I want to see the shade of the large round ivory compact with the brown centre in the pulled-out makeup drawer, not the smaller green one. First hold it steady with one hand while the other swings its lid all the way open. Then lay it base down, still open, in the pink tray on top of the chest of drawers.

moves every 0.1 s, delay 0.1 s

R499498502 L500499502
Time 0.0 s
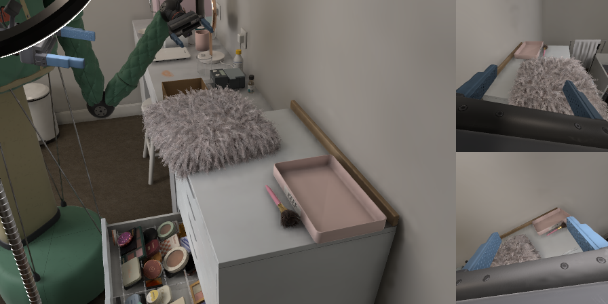C534 R422584482598517506503516401110e276637421 L473625623549519415415530457110e364709662

Le499499512
Le495496531
R500499502 Le493493545
L499499502e494491549
Le495489548
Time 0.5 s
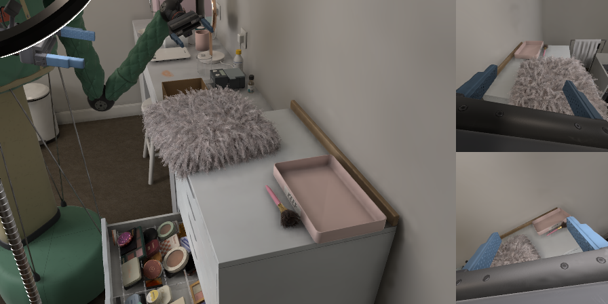C534 R422584482598517506503516401110e276637421 L473625623549519415415530457110e361707679

Le495487547
Le496485546
Le497482548
Le498480547
Le499478546
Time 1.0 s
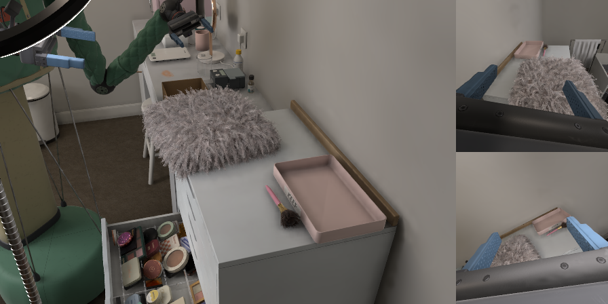C534 R422584482598517506503516401110e276637421 L473625623549519415415530457110e359698705

Le501477544
Le502475544
Le503473542
Le504470542
Le505469540
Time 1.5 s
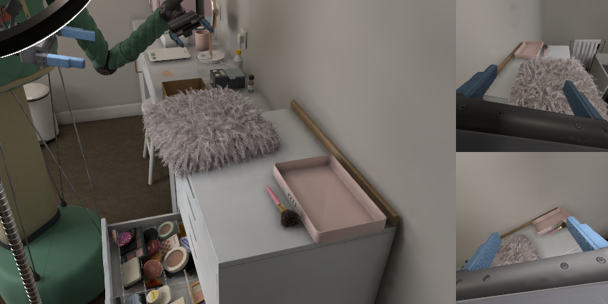C534 R422584482598517506503516401110e276637421 L473625623550519415415530457110e359684728

Le506468538
Le507466537
Le508465535
Le509464533
Le510465529
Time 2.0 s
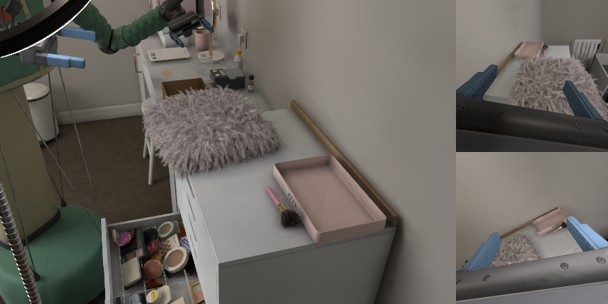C534 R422584482598517506503516401110e276637421 L473625623550519415415530457110e361665748

L498499500e508476519
Le505491507
hold
hold
R499509502502500499500
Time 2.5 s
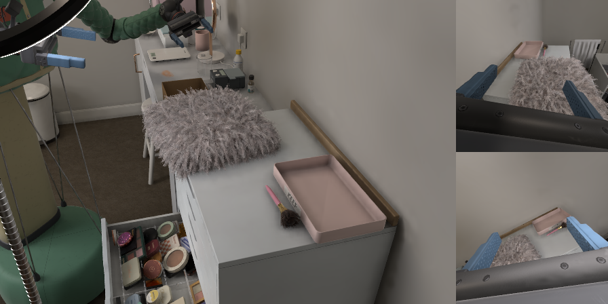C534 R423584482598517506503516401110e276637421 L473625623550519415415530457110e362659753

R501521505504499498500
R503535507506498498500e489530518
R505544508508497497500e486537524
R505549509508497497500e484539527
R505550510508497497500
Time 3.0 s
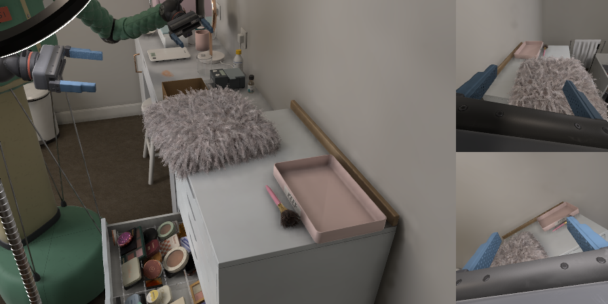C534 R425603486599512512508527404110e269652431 L473625623550519415415530457110e362659753

R505552511507497498500
R506552510506497498500e486529526
R506552510506497499500e488526525
R505552510505497500500e490520520
R505553511504497500500e492514515
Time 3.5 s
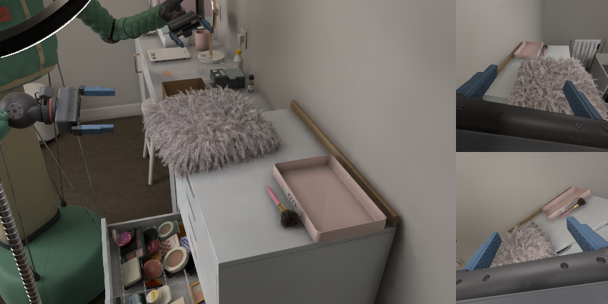C534 R429632492598508518514538408110e261666444 L473625623549519415415530457110e362659753

R505551510503496500500e495510510
R506553511502496501500e498507507
R506552510501496502500e501504504
R505553511500496503500
R505554511499496504500
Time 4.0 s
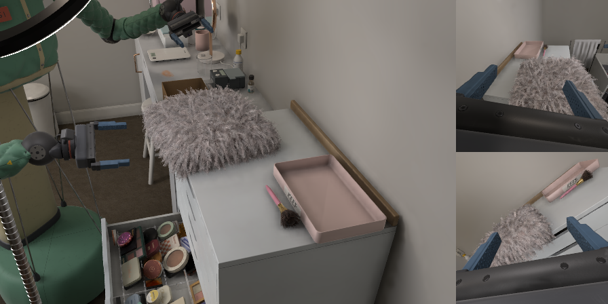C534 R433664498596510526520541411110e260670448 L473625623550519415415530457110e362659753

R505551510498496505500
R505552510498496505500
R505552510497496506500e515499495
R505555511495496507500
R505553511494496507500
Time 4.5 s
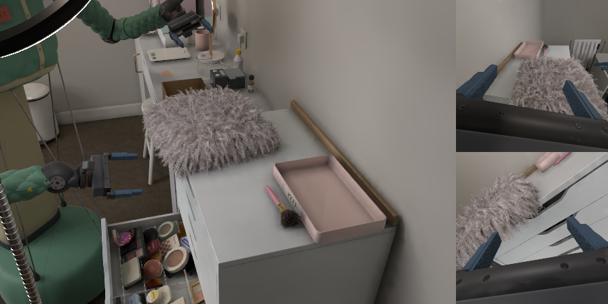C534 R436690503593520532522538410110e266670446 L473625623550519415415530457110e362659753

R505553511494496508500
R505553511493496509500
R505553510492496510500e528499496
R505554510491496511500e529501498
R505554511490496512500
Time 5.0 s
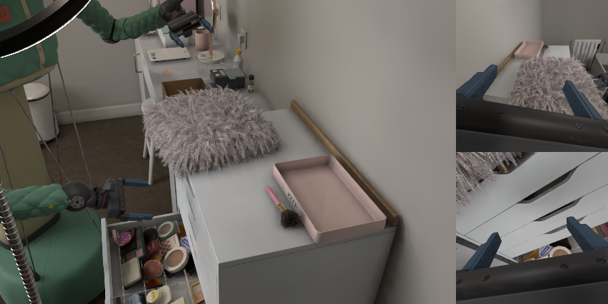C534 R440720509585540534523529407110e279670445 L473625623550519415415530457110e362659753

R504554511489496513500e538496496
R504553510489496514500e541496497
R504552509488497514500e540500502
R503550509488497514500e539504507
R502545508488497515500e538505510
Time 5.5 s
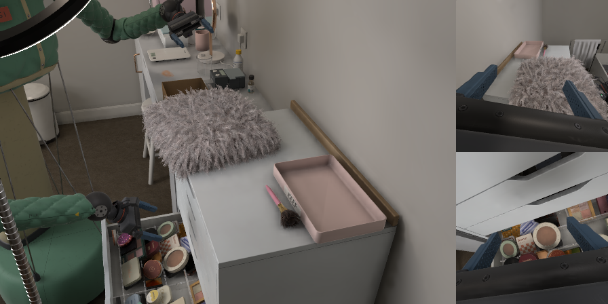C534 R442749514570565528524515404110e298671446 L473625623550519415415530457110e362659753

R502543508488498515500
R502541507488498514500
R502537506488498513500
R501527504491498510500
R500516503495499506500
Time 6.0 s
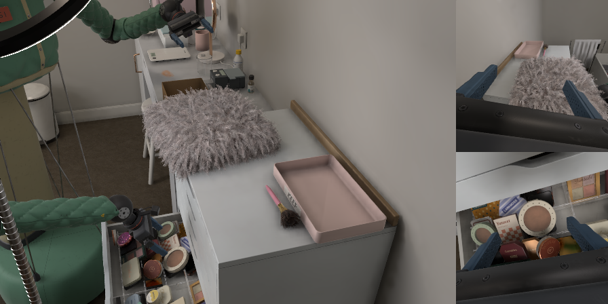C534 R444770518552584516526502403110e315674452 L473625624550519415415530457110e362659753

R499507501498500503500
hold
R499498500
hold
hold
hold
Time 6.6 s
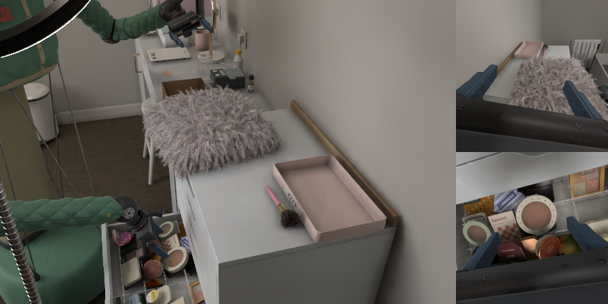C534 R444772518549586514526501403110e317674453 L473625624550519415415530457110e362659753

hold
R498498500
hold
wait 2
R504509499
R508521499499500500500
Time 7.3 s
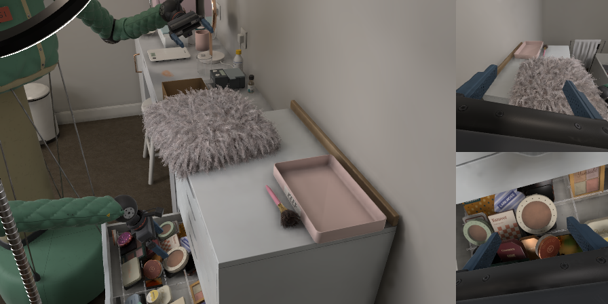C534 R444773518549586514526501403110e317674454 L473625624550519415415530457110e362659753

R512529499e524503513
R513530499e528500512
R512523499
R507517500
R506512501
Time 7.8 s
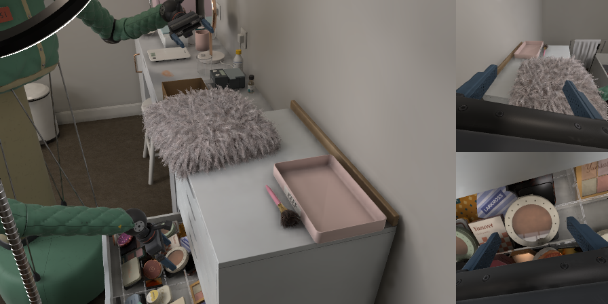C534 R451787518549586513526500403110e327676460 L473625623549519415415530457110e362659753

R505510501e515499508
R503505501e513498505
Re508498502
R499499500
R499498500500500500495
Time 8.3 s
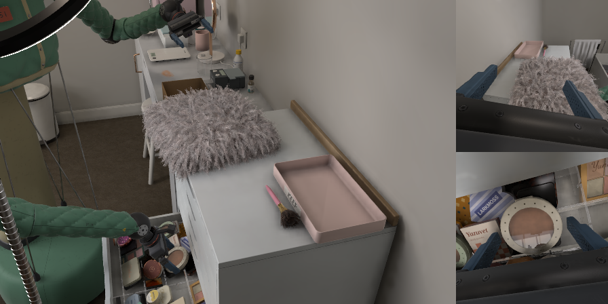C534 R452790518549586513526500403110e330676462 L473625624550519415415530457110e362659753

hold
R499499500500500500495
R499499500500500500495
hold
R499499500500500500495
R499499500500500500495
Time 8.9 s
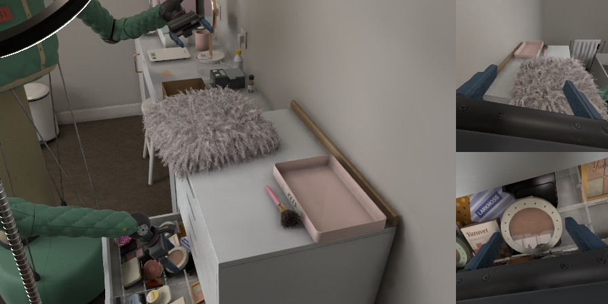C534 R452790518549586513526500403100e331676462 L473625624550519415415530457110e362659753

hold
hold
R499498500500500499495
hold
R499498500500500500495
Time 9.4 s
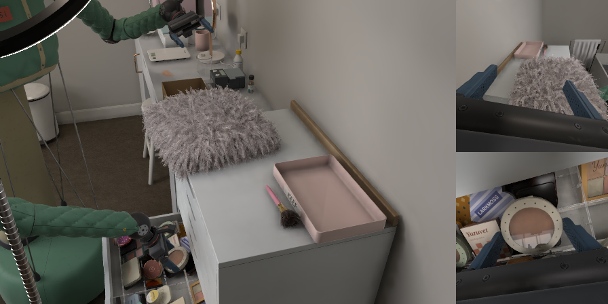C534 R452791518549586513526500403097e330676462 L473625624550519415415530457110e362659753

hold
R500498499500500500504
hold
hold
hold
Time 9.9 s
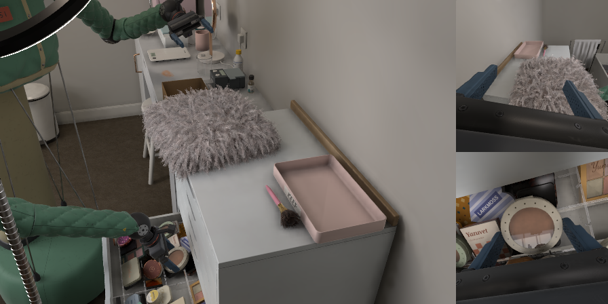C534 R452790518549586513526500403097e331676462 L473625624550519415415530457110e362659753

R497488500
R494476499
R492465498
R490459498501501500500
R486454498503503500500e481488479
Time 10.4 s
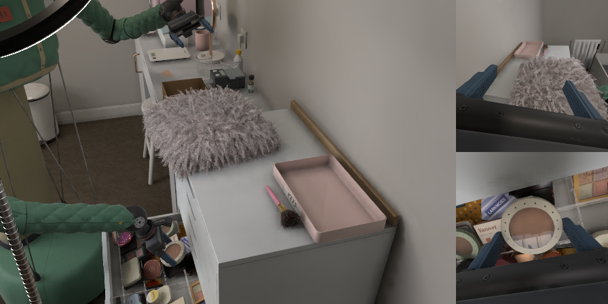C534 R449777518549586513525500403097e326671454 L473625624550519415415530457110e362659753

R482455498506506499500e474492480
R476455498508510498500e467494481
R472455499510512498500e463495483
R471453499511513499500e460495486
R474452499511514499500 L499498498
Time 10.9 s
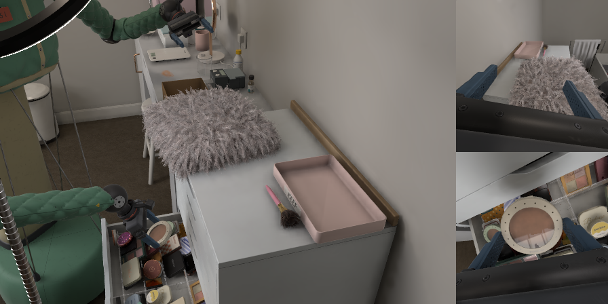C534 R437753517553583516508514401097e307667444 L473625624550519415415530457110e362659753

R476451499512514498500 L501497488501502497500
R477451500512514498500 L502495476503505493500
R480450500512515498500 L504492462505507489500
R484450500511515498500 L503492452505509487500
R486452501511514498500e476499498 L502492449506510487500
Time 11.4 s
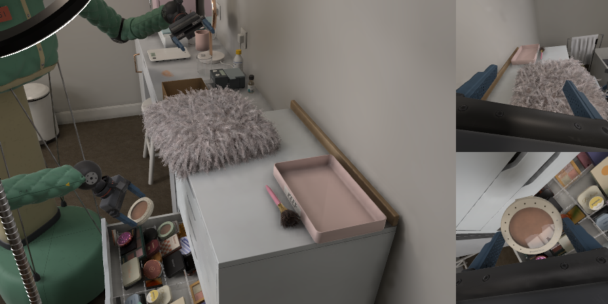C534 R426727517561578518482535408097e288664439 L475623608544517412417544467110e379658750

R488453501511513498500e479500500 L500492451507511488500
R490454502511513498500 L498493454507511489500
R493457501510512498500 L496495457507511491500e558473491
R495458501510512498500 L494497459507511492500e552483483
R497456502510512499500 L494498460508512492500e541511465
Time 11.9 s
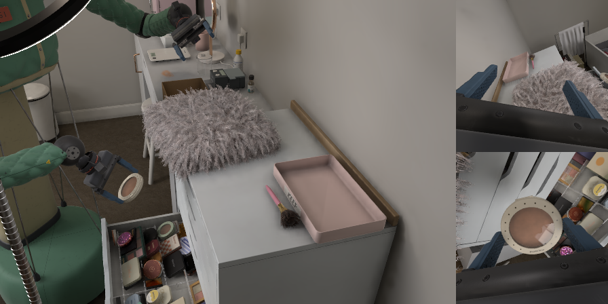C534 R422702517567572517462554425097e279664440 L474621582528523407423563492110e408648744

R499455502510513499500 L491499458508513493500e533532449
R501452503510513498500 L488499456508514494500e537521451
R503450503511514498500 L486500457508515495500e541505459
R506449504511514498500 L484502460508516496500
R509449504511514498500 L482503463508517497500
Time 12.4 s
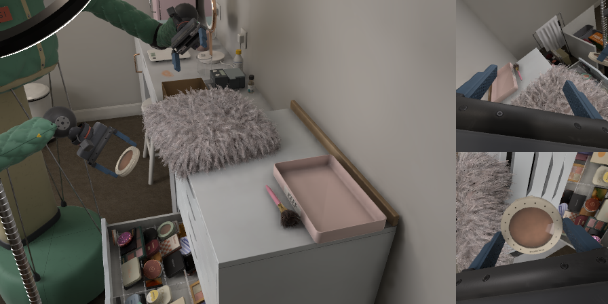C534 R423679519573568513448566446097e282668443 L469622562508533406431570519110e427656721

R511449504512514498500 L480504466507517498500
R514448505512515498500e534516517 L479505467507518499500
R516448505511515498500e541517520 L477506470506518500500
R519447505511515498500e548515521 L476506472506518501500
R520450506511514498500e551511521 L476507476505517502500
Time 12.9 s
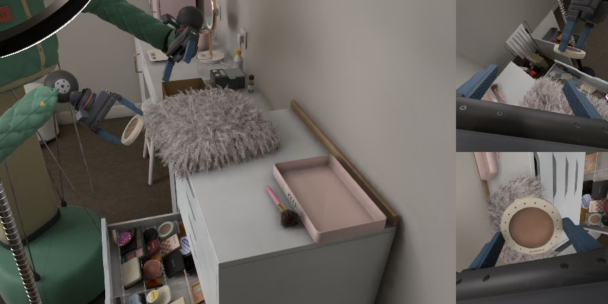C534 R432652521577563507440576477097e300676451 L458626545479544413443566548110e441657702

R519455506510512498500e549508521 L477506479504516502500
R513468504507509499500 L482505485503512502500
R508478502504506499500 L487503490502508501500
R503488501 L492500495501504500500
hold
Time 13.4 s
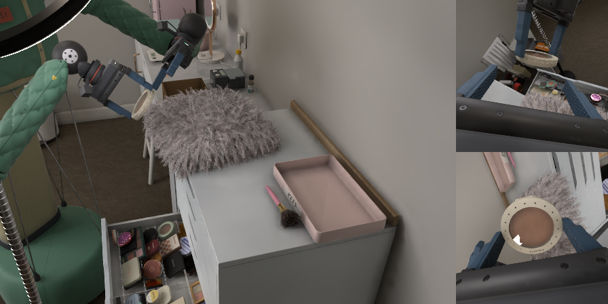C534 R439637523579561502439579495097e317678458 L451629538461547421452562561110e445658690

hold
hold
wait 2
L498498499
hold
hold
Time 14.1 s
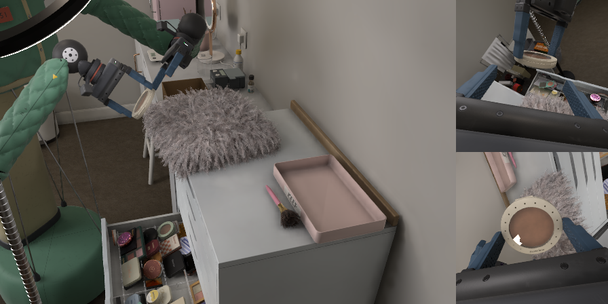C534 R439637523579561502439579494097e317678458 L450628537461547421452562561110e445658690

L497499498
L493505491502501502500
L489511484504502504500
L486515478504502504500
L485517476504501503500
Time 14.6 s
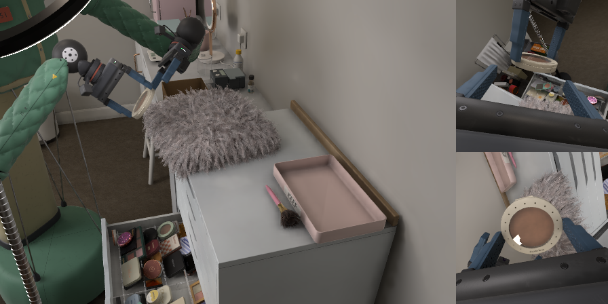C534 R439637523579561502439579494097e317678458 L447633532457549424450558565110e446660684

L485515478503500502500
L487511482
L489509485
L492507487500500500500
L495504492
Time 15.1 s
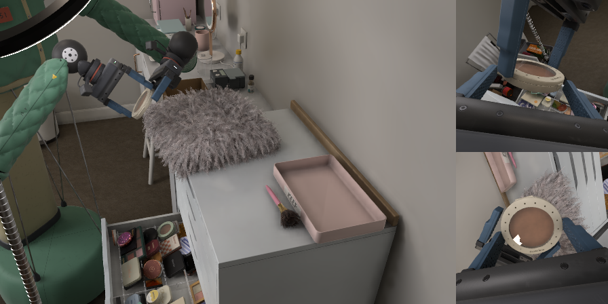C534 R439637523579561502439579494097e317678458 L441640522456550425449555567110e445664676

hold
hold
L498498501500500500460
L498498500500500500460
L499498500500500500460
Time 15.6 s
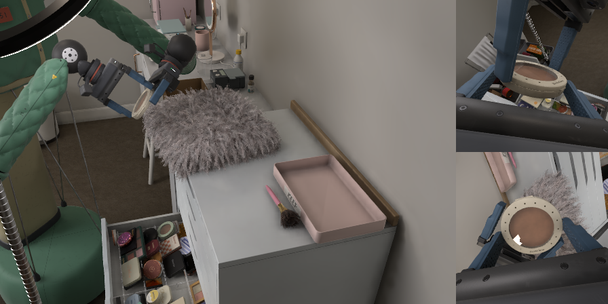C534 R439637523579561502439579494097e317678458 L441640521456550425449555567098e445665675

L499499500500500500490
L499499500500500500490
L499499500500500500490
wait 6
L498498500
hold
hold
hold
R498498500501500499500
R496496499502499500500
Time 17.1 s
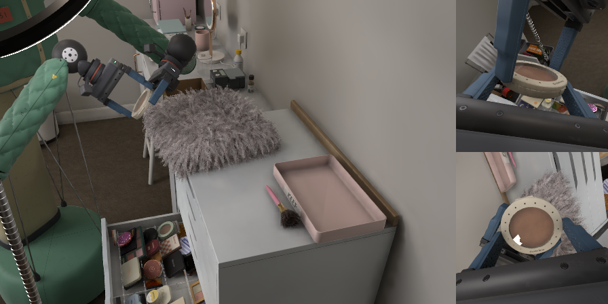C534 R439637523579561503439579495097e317678458 L441640521456550425449555567098e445664675

R494494498502498500500
R492493497502497500500 L499499501
R490491496503497499500
R489490494503497499500
R490491492503497500500
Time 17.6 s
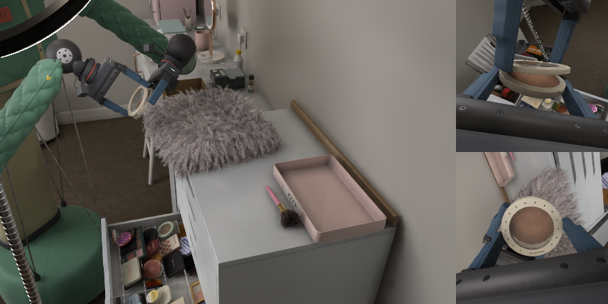C534 R435634522578561511439579495097e313676454 L440640521455550425450555567098e445665675

R491491490503496500504
R492491489503496500500
R492492488503497500500
R494493490502498500500e491497494
R496494491502498500500
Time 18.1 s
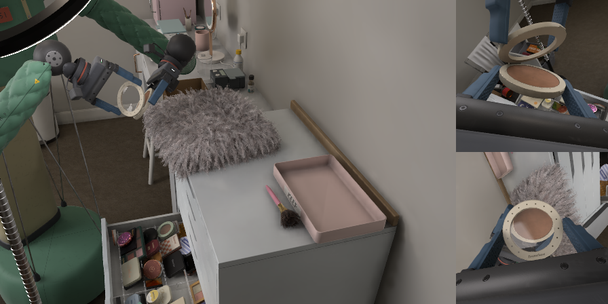C534 R432631517576561522439579495097e306673449 L440640521456550425449555566098e445665675

R497496493
R498497495501500500510
R499498497
hold
hold
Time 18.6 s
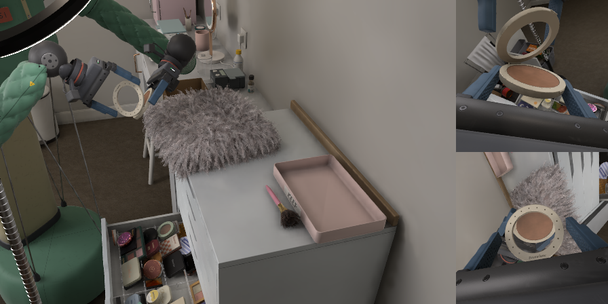C534 R431631515576560524439579495107e304672448 L440640521456550425449555567098e445665675

R499499501
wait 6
R503503505499500500500
R507506507498500500495
R506504506
R501500502500500499495
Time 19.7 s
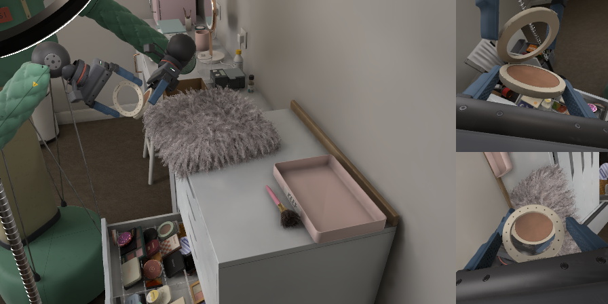C534 R433632516576561523439579494107e306673449 L440640521456550425449555567098e445665675

R499499501500500499495
R498499500
R499498500500500500495
R499498500500500500495
hold
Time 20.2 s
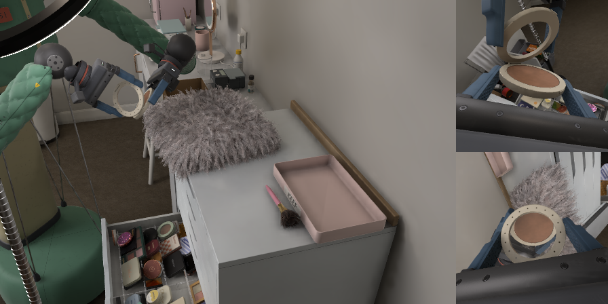C534 R433633517576560523439579494097e306673449 L440640521456550425449555567098e445665675

R499499500500500500495
R498498498500500500504
R497497496
R497496492501499500500
R497496488
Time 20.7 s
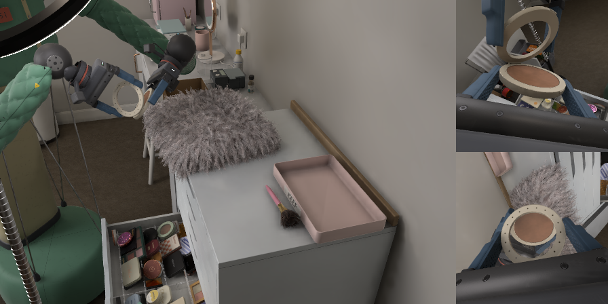C534 R433632516576560524439579494097e304672448 L440640521456550425449555566098e445665675

R498496485500500500500
R499497484500500500500 L499499502
R500499485500499500504e493497496
R502500485501499500500
R504501485
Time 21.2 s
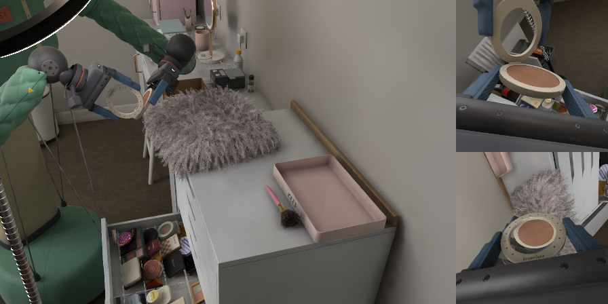C534 R433632509575560528439579494097e300670445 L440640521456550425449555566098e445665675

R505501486500500500500
R506503488500499500500
R507504488500499500500
R508505490500499500500
R510506492500500500500
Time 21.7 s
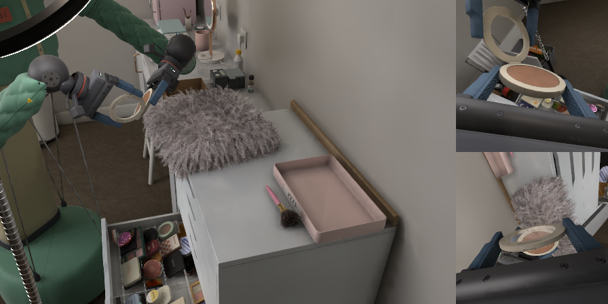C534 R436634502574559532439579494097e297668443 L441640521456550425449554566098e445665675

R511507493501500500500
R511507495501500501500
R510507497500499501500
R509506499
R506505500500500500500
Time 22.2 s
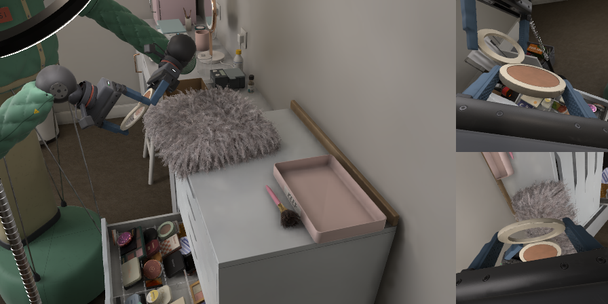C534 R441637499573558535439579494097e299668444 L441640521456550425448554566098e445665675

R505503501
hold
hold
hold
R500500502500500501490 L497498500499502499513
hold
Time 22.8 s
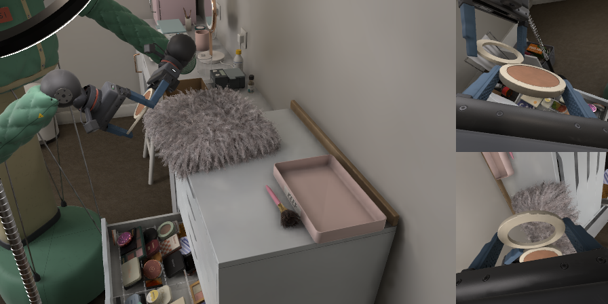C534 R443639499573558535440580494097e299669444 L441640521457550425448554566098e445665675

hold
R501500502
L499498501
hold
L499498501501498499500
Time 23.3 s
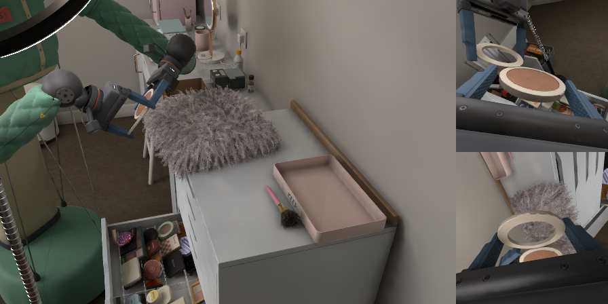C534 R443639499573559535439579494096e300668444 L440640521456550425450555567110e445665675

L499499500502495497500
L499499500504492494500
L499499500506489491500
L499499499506487490500
L499499499506487490500
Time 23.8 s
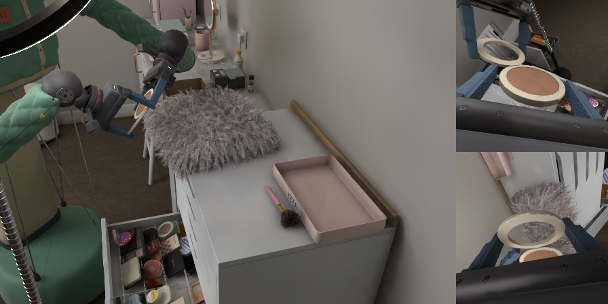C534 R443639499573559535439579494096e300668444 L440640521474560424446556563110e448662675

L499499499507487490500
L499498500507487490500
L498498500507486490500
L499498501506486490500
L499498501506486490500
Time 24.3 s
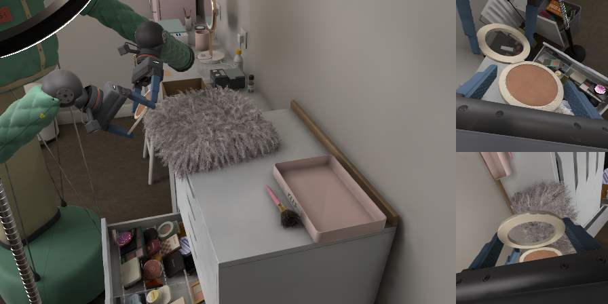C534 R443639499573559535439579494096e300668444 L440640520502570429442559556110e451660669

L499498501507486490500
L499498501507487490500
L499497501507487490500
L499497502506487490500
L498497502506487490500
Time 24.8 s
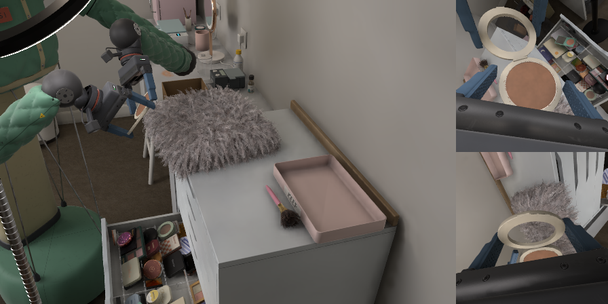C534 R443639499573559535439579494096e300668444 L440639520532575441440563549110e453659656

L498497503506488491500
L499496502504491493500e505494481
L499497502503495496500
hold
L499499502500499500500
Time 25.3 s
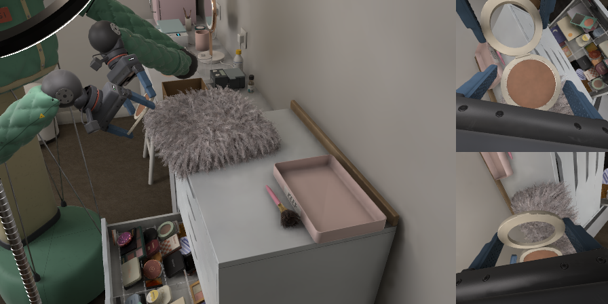C534 R443639499573559535439579494096e300668444 L440639521549574454441567544110e455657648

hold
L499499501500500500460
L500498501500500500460
L500498501500500500460
L499499502500500500460
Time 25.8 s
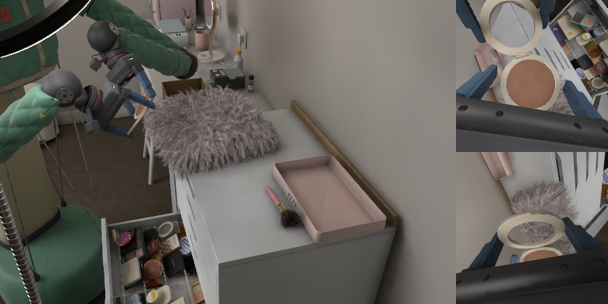C534 R443639499573559535439579494096e300668444 L440639521549574454440567544099e455657648

R499499502 L499498501500500500490
L500498501499500500490
L500498501499501499490
hold
L499498501500500500500
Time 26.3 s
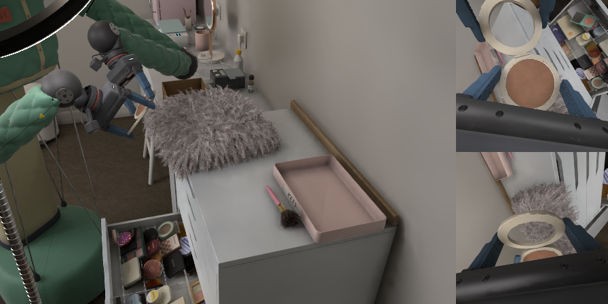C534 R443639499573558535439579495096e300669444 L440639521549574454440567544097e455658648

hold
hold
hold
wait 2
R499499502499500500514
hold
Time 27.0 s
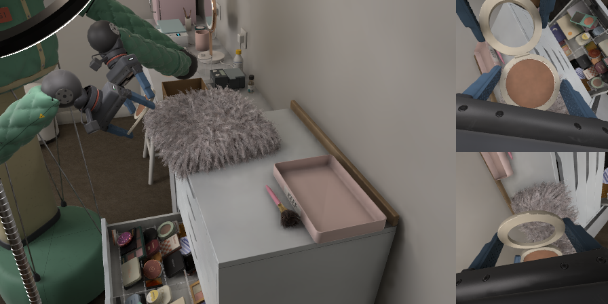C534 R443639499573559535439579495102e300669444 L440639521549574454440567544097e455658648

hold
R500498501
R499497501e503502502
R492492498e498500499
R484486494
R475479490
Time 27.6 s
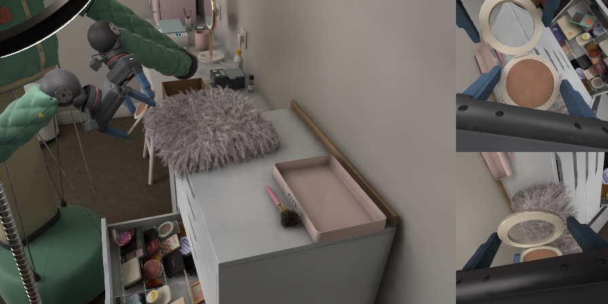C534 R440636497573559535439579494110e297668443 L440639521549574454440567544097e455658647

R471475488 L501499501
R475479490 L511500498499499502500
R483486494 L523502495498497505500e500500505
R491493498 L538505491497496509500e500500505
L547506488496495511500e499501503
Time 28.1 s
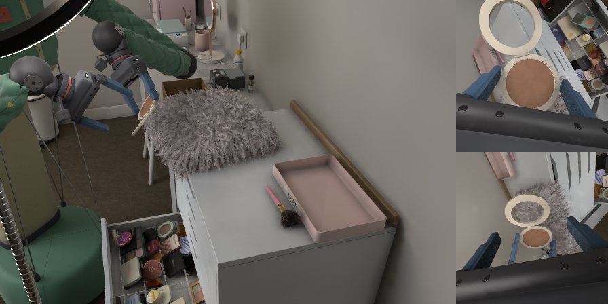C534 R429628493573559534439579494110e289661437 L446640519546576454436564541097e455658649

L550506487496494512500e499501499
L551506487496494512500e499501495
L550507487496494511500e499501493
L549507487496494510500e500500491
R499498501 L550507487495494510500e501499488
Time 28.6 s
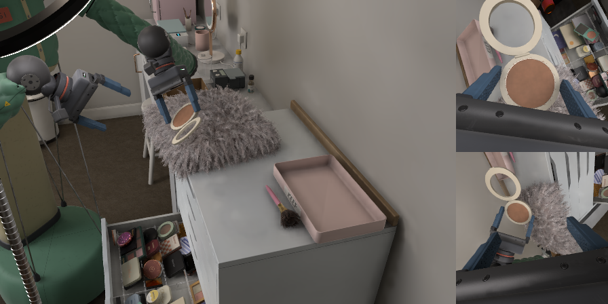C534 R429628493573559535439579494110e288661437 L474644510533582454419550530097e454658647

L551508488495494511500e501500486
L552509488495494511500e501498482
L551509488496494510500e502496480
L551509488496494510500e502495477
L549509488495495509500e502494475
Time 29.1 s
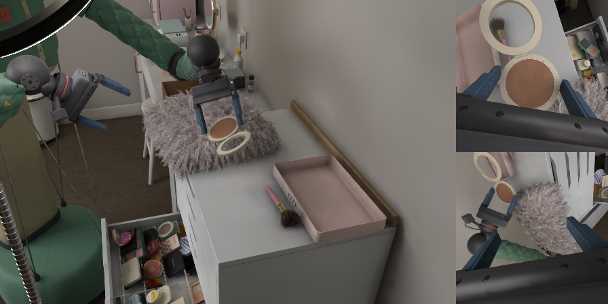C534 R429628492573559535439579494110e288661437 L504651502520584450407532516097e455656639

L550509488495494509500e503492474
L552510488495494509500e505489471
L550511488495494509500e505487468
L551511489495494509500e505483466
L550511489495494509500e506479463
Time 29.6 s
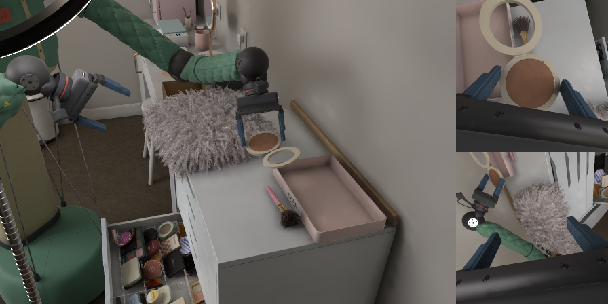C534 R429628492573559535439579494110e288661437 L528657496511583445402517506097e458650626

L551511489495494509500
L550512489495495508500
L546510490495495507500
L536508492497496505500
L523504495498497503500
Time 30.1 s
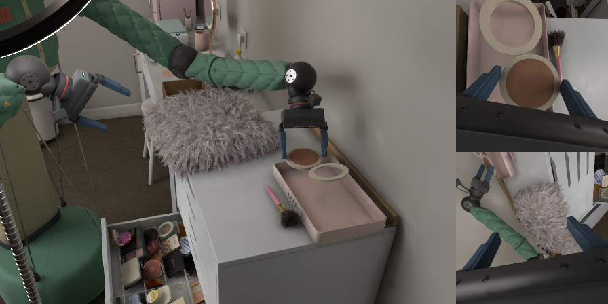C534 R429628492573559535439579494110e288661437 L555664489503579439400500496097e461636607

L511500499
hold
hold
hold
hold
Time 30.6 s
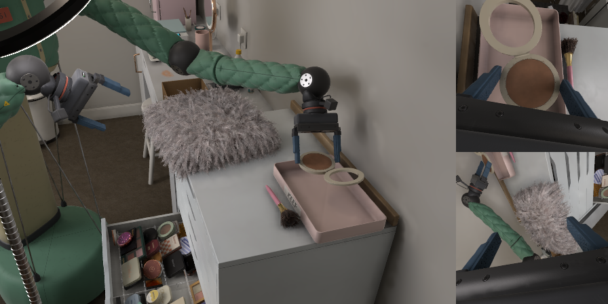C534 R429628492573559535439579494110e288661437 L559665488503579438400499494097e461634605

hold
L499498501
R500498502
hold
hold
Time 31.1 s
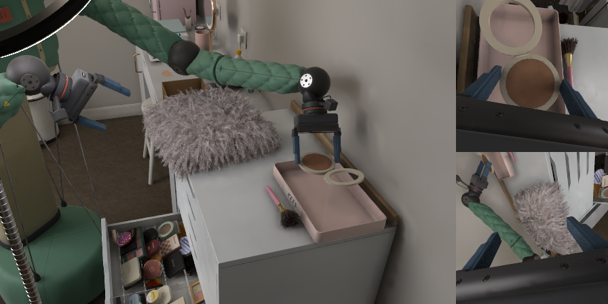C534 R429628492573559535439579494110e288661437 L559665488503579438400499494097e461634605

R500499502
hold
L499503502
L499514502500500501500
L498526502500501501500
L497535501499501501500
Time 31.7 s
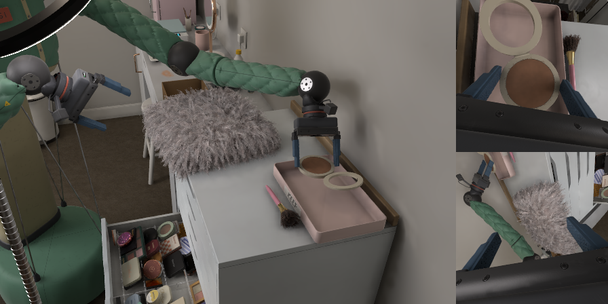C534 R429628493573559535439579494110e288661437 L559672488501579438400498495097e460635603

L497534502499501501500
L497524502
L498514502
L498510502
L499506503
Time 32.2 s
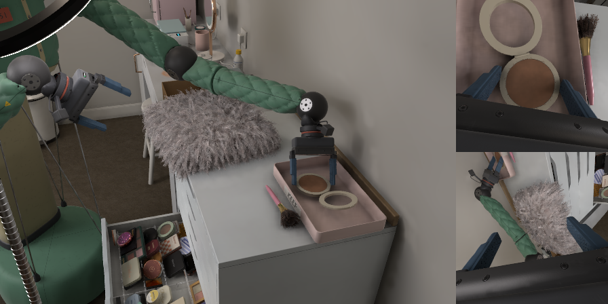C534 R429628493573559535439579494110e288661437 L558686488500578438400496496097e458637601

hold
hold
L499498502
hold
L499498502500500500513
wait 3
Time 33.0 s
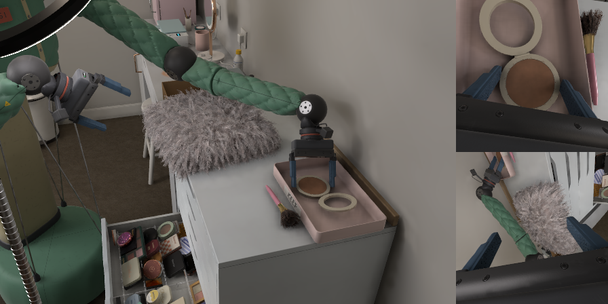C534 R429628492573559535439579494110e288661437 L559686488500579438400497496110e458638601

hold
hold
L499492505
L499481512e506492504
L499468519
L499457526
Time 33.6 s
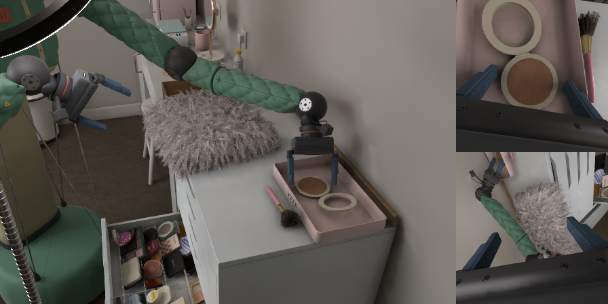C534 R429628492573559535439579494110e288661437 L559679492500579438400497496110e459639607

L499451527
L499449527
L499455522
L499466517
L499479510
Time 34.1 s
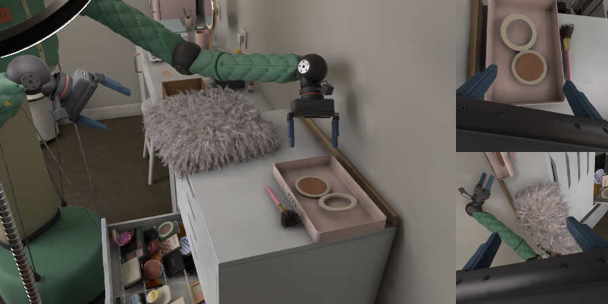C534 R429628493573559535439579494110e288661437 L558657503501578438400497496110e463639619

L499490505
hold
hold
hold
L499498502
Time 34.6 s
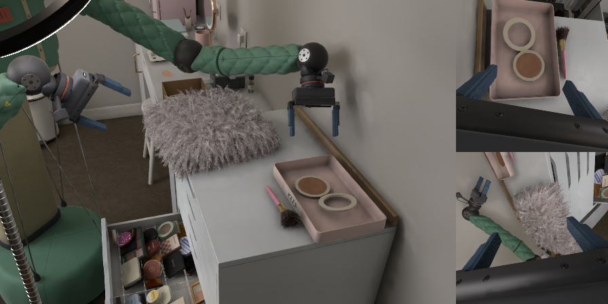C534 R429628493573559535439579494110e288661437 L558654505500578438400497496110e463638619

hold
L500498503
L500498503
hold
hold
hold
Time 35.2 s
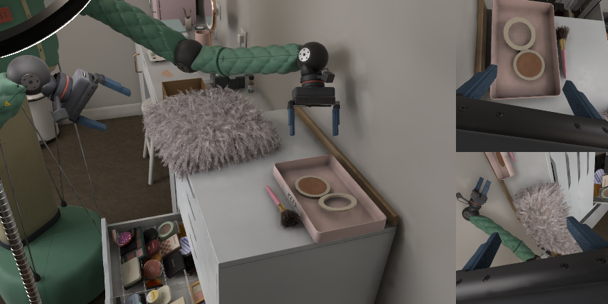C534 R429628492573559535439579494110e288661437 L559654505500578438400497496110e464638620

hold
hold
hold
hold
hold
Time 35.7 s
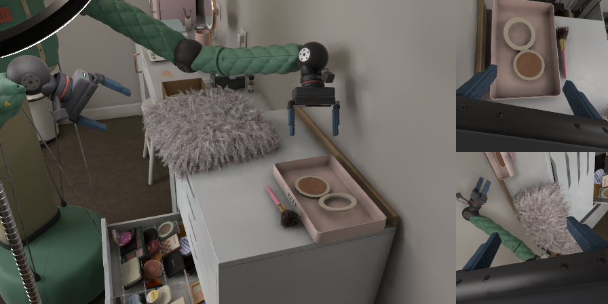C534 R429628492573559535439579494110e288661437 L559654505500578438400497496110e464638620

done
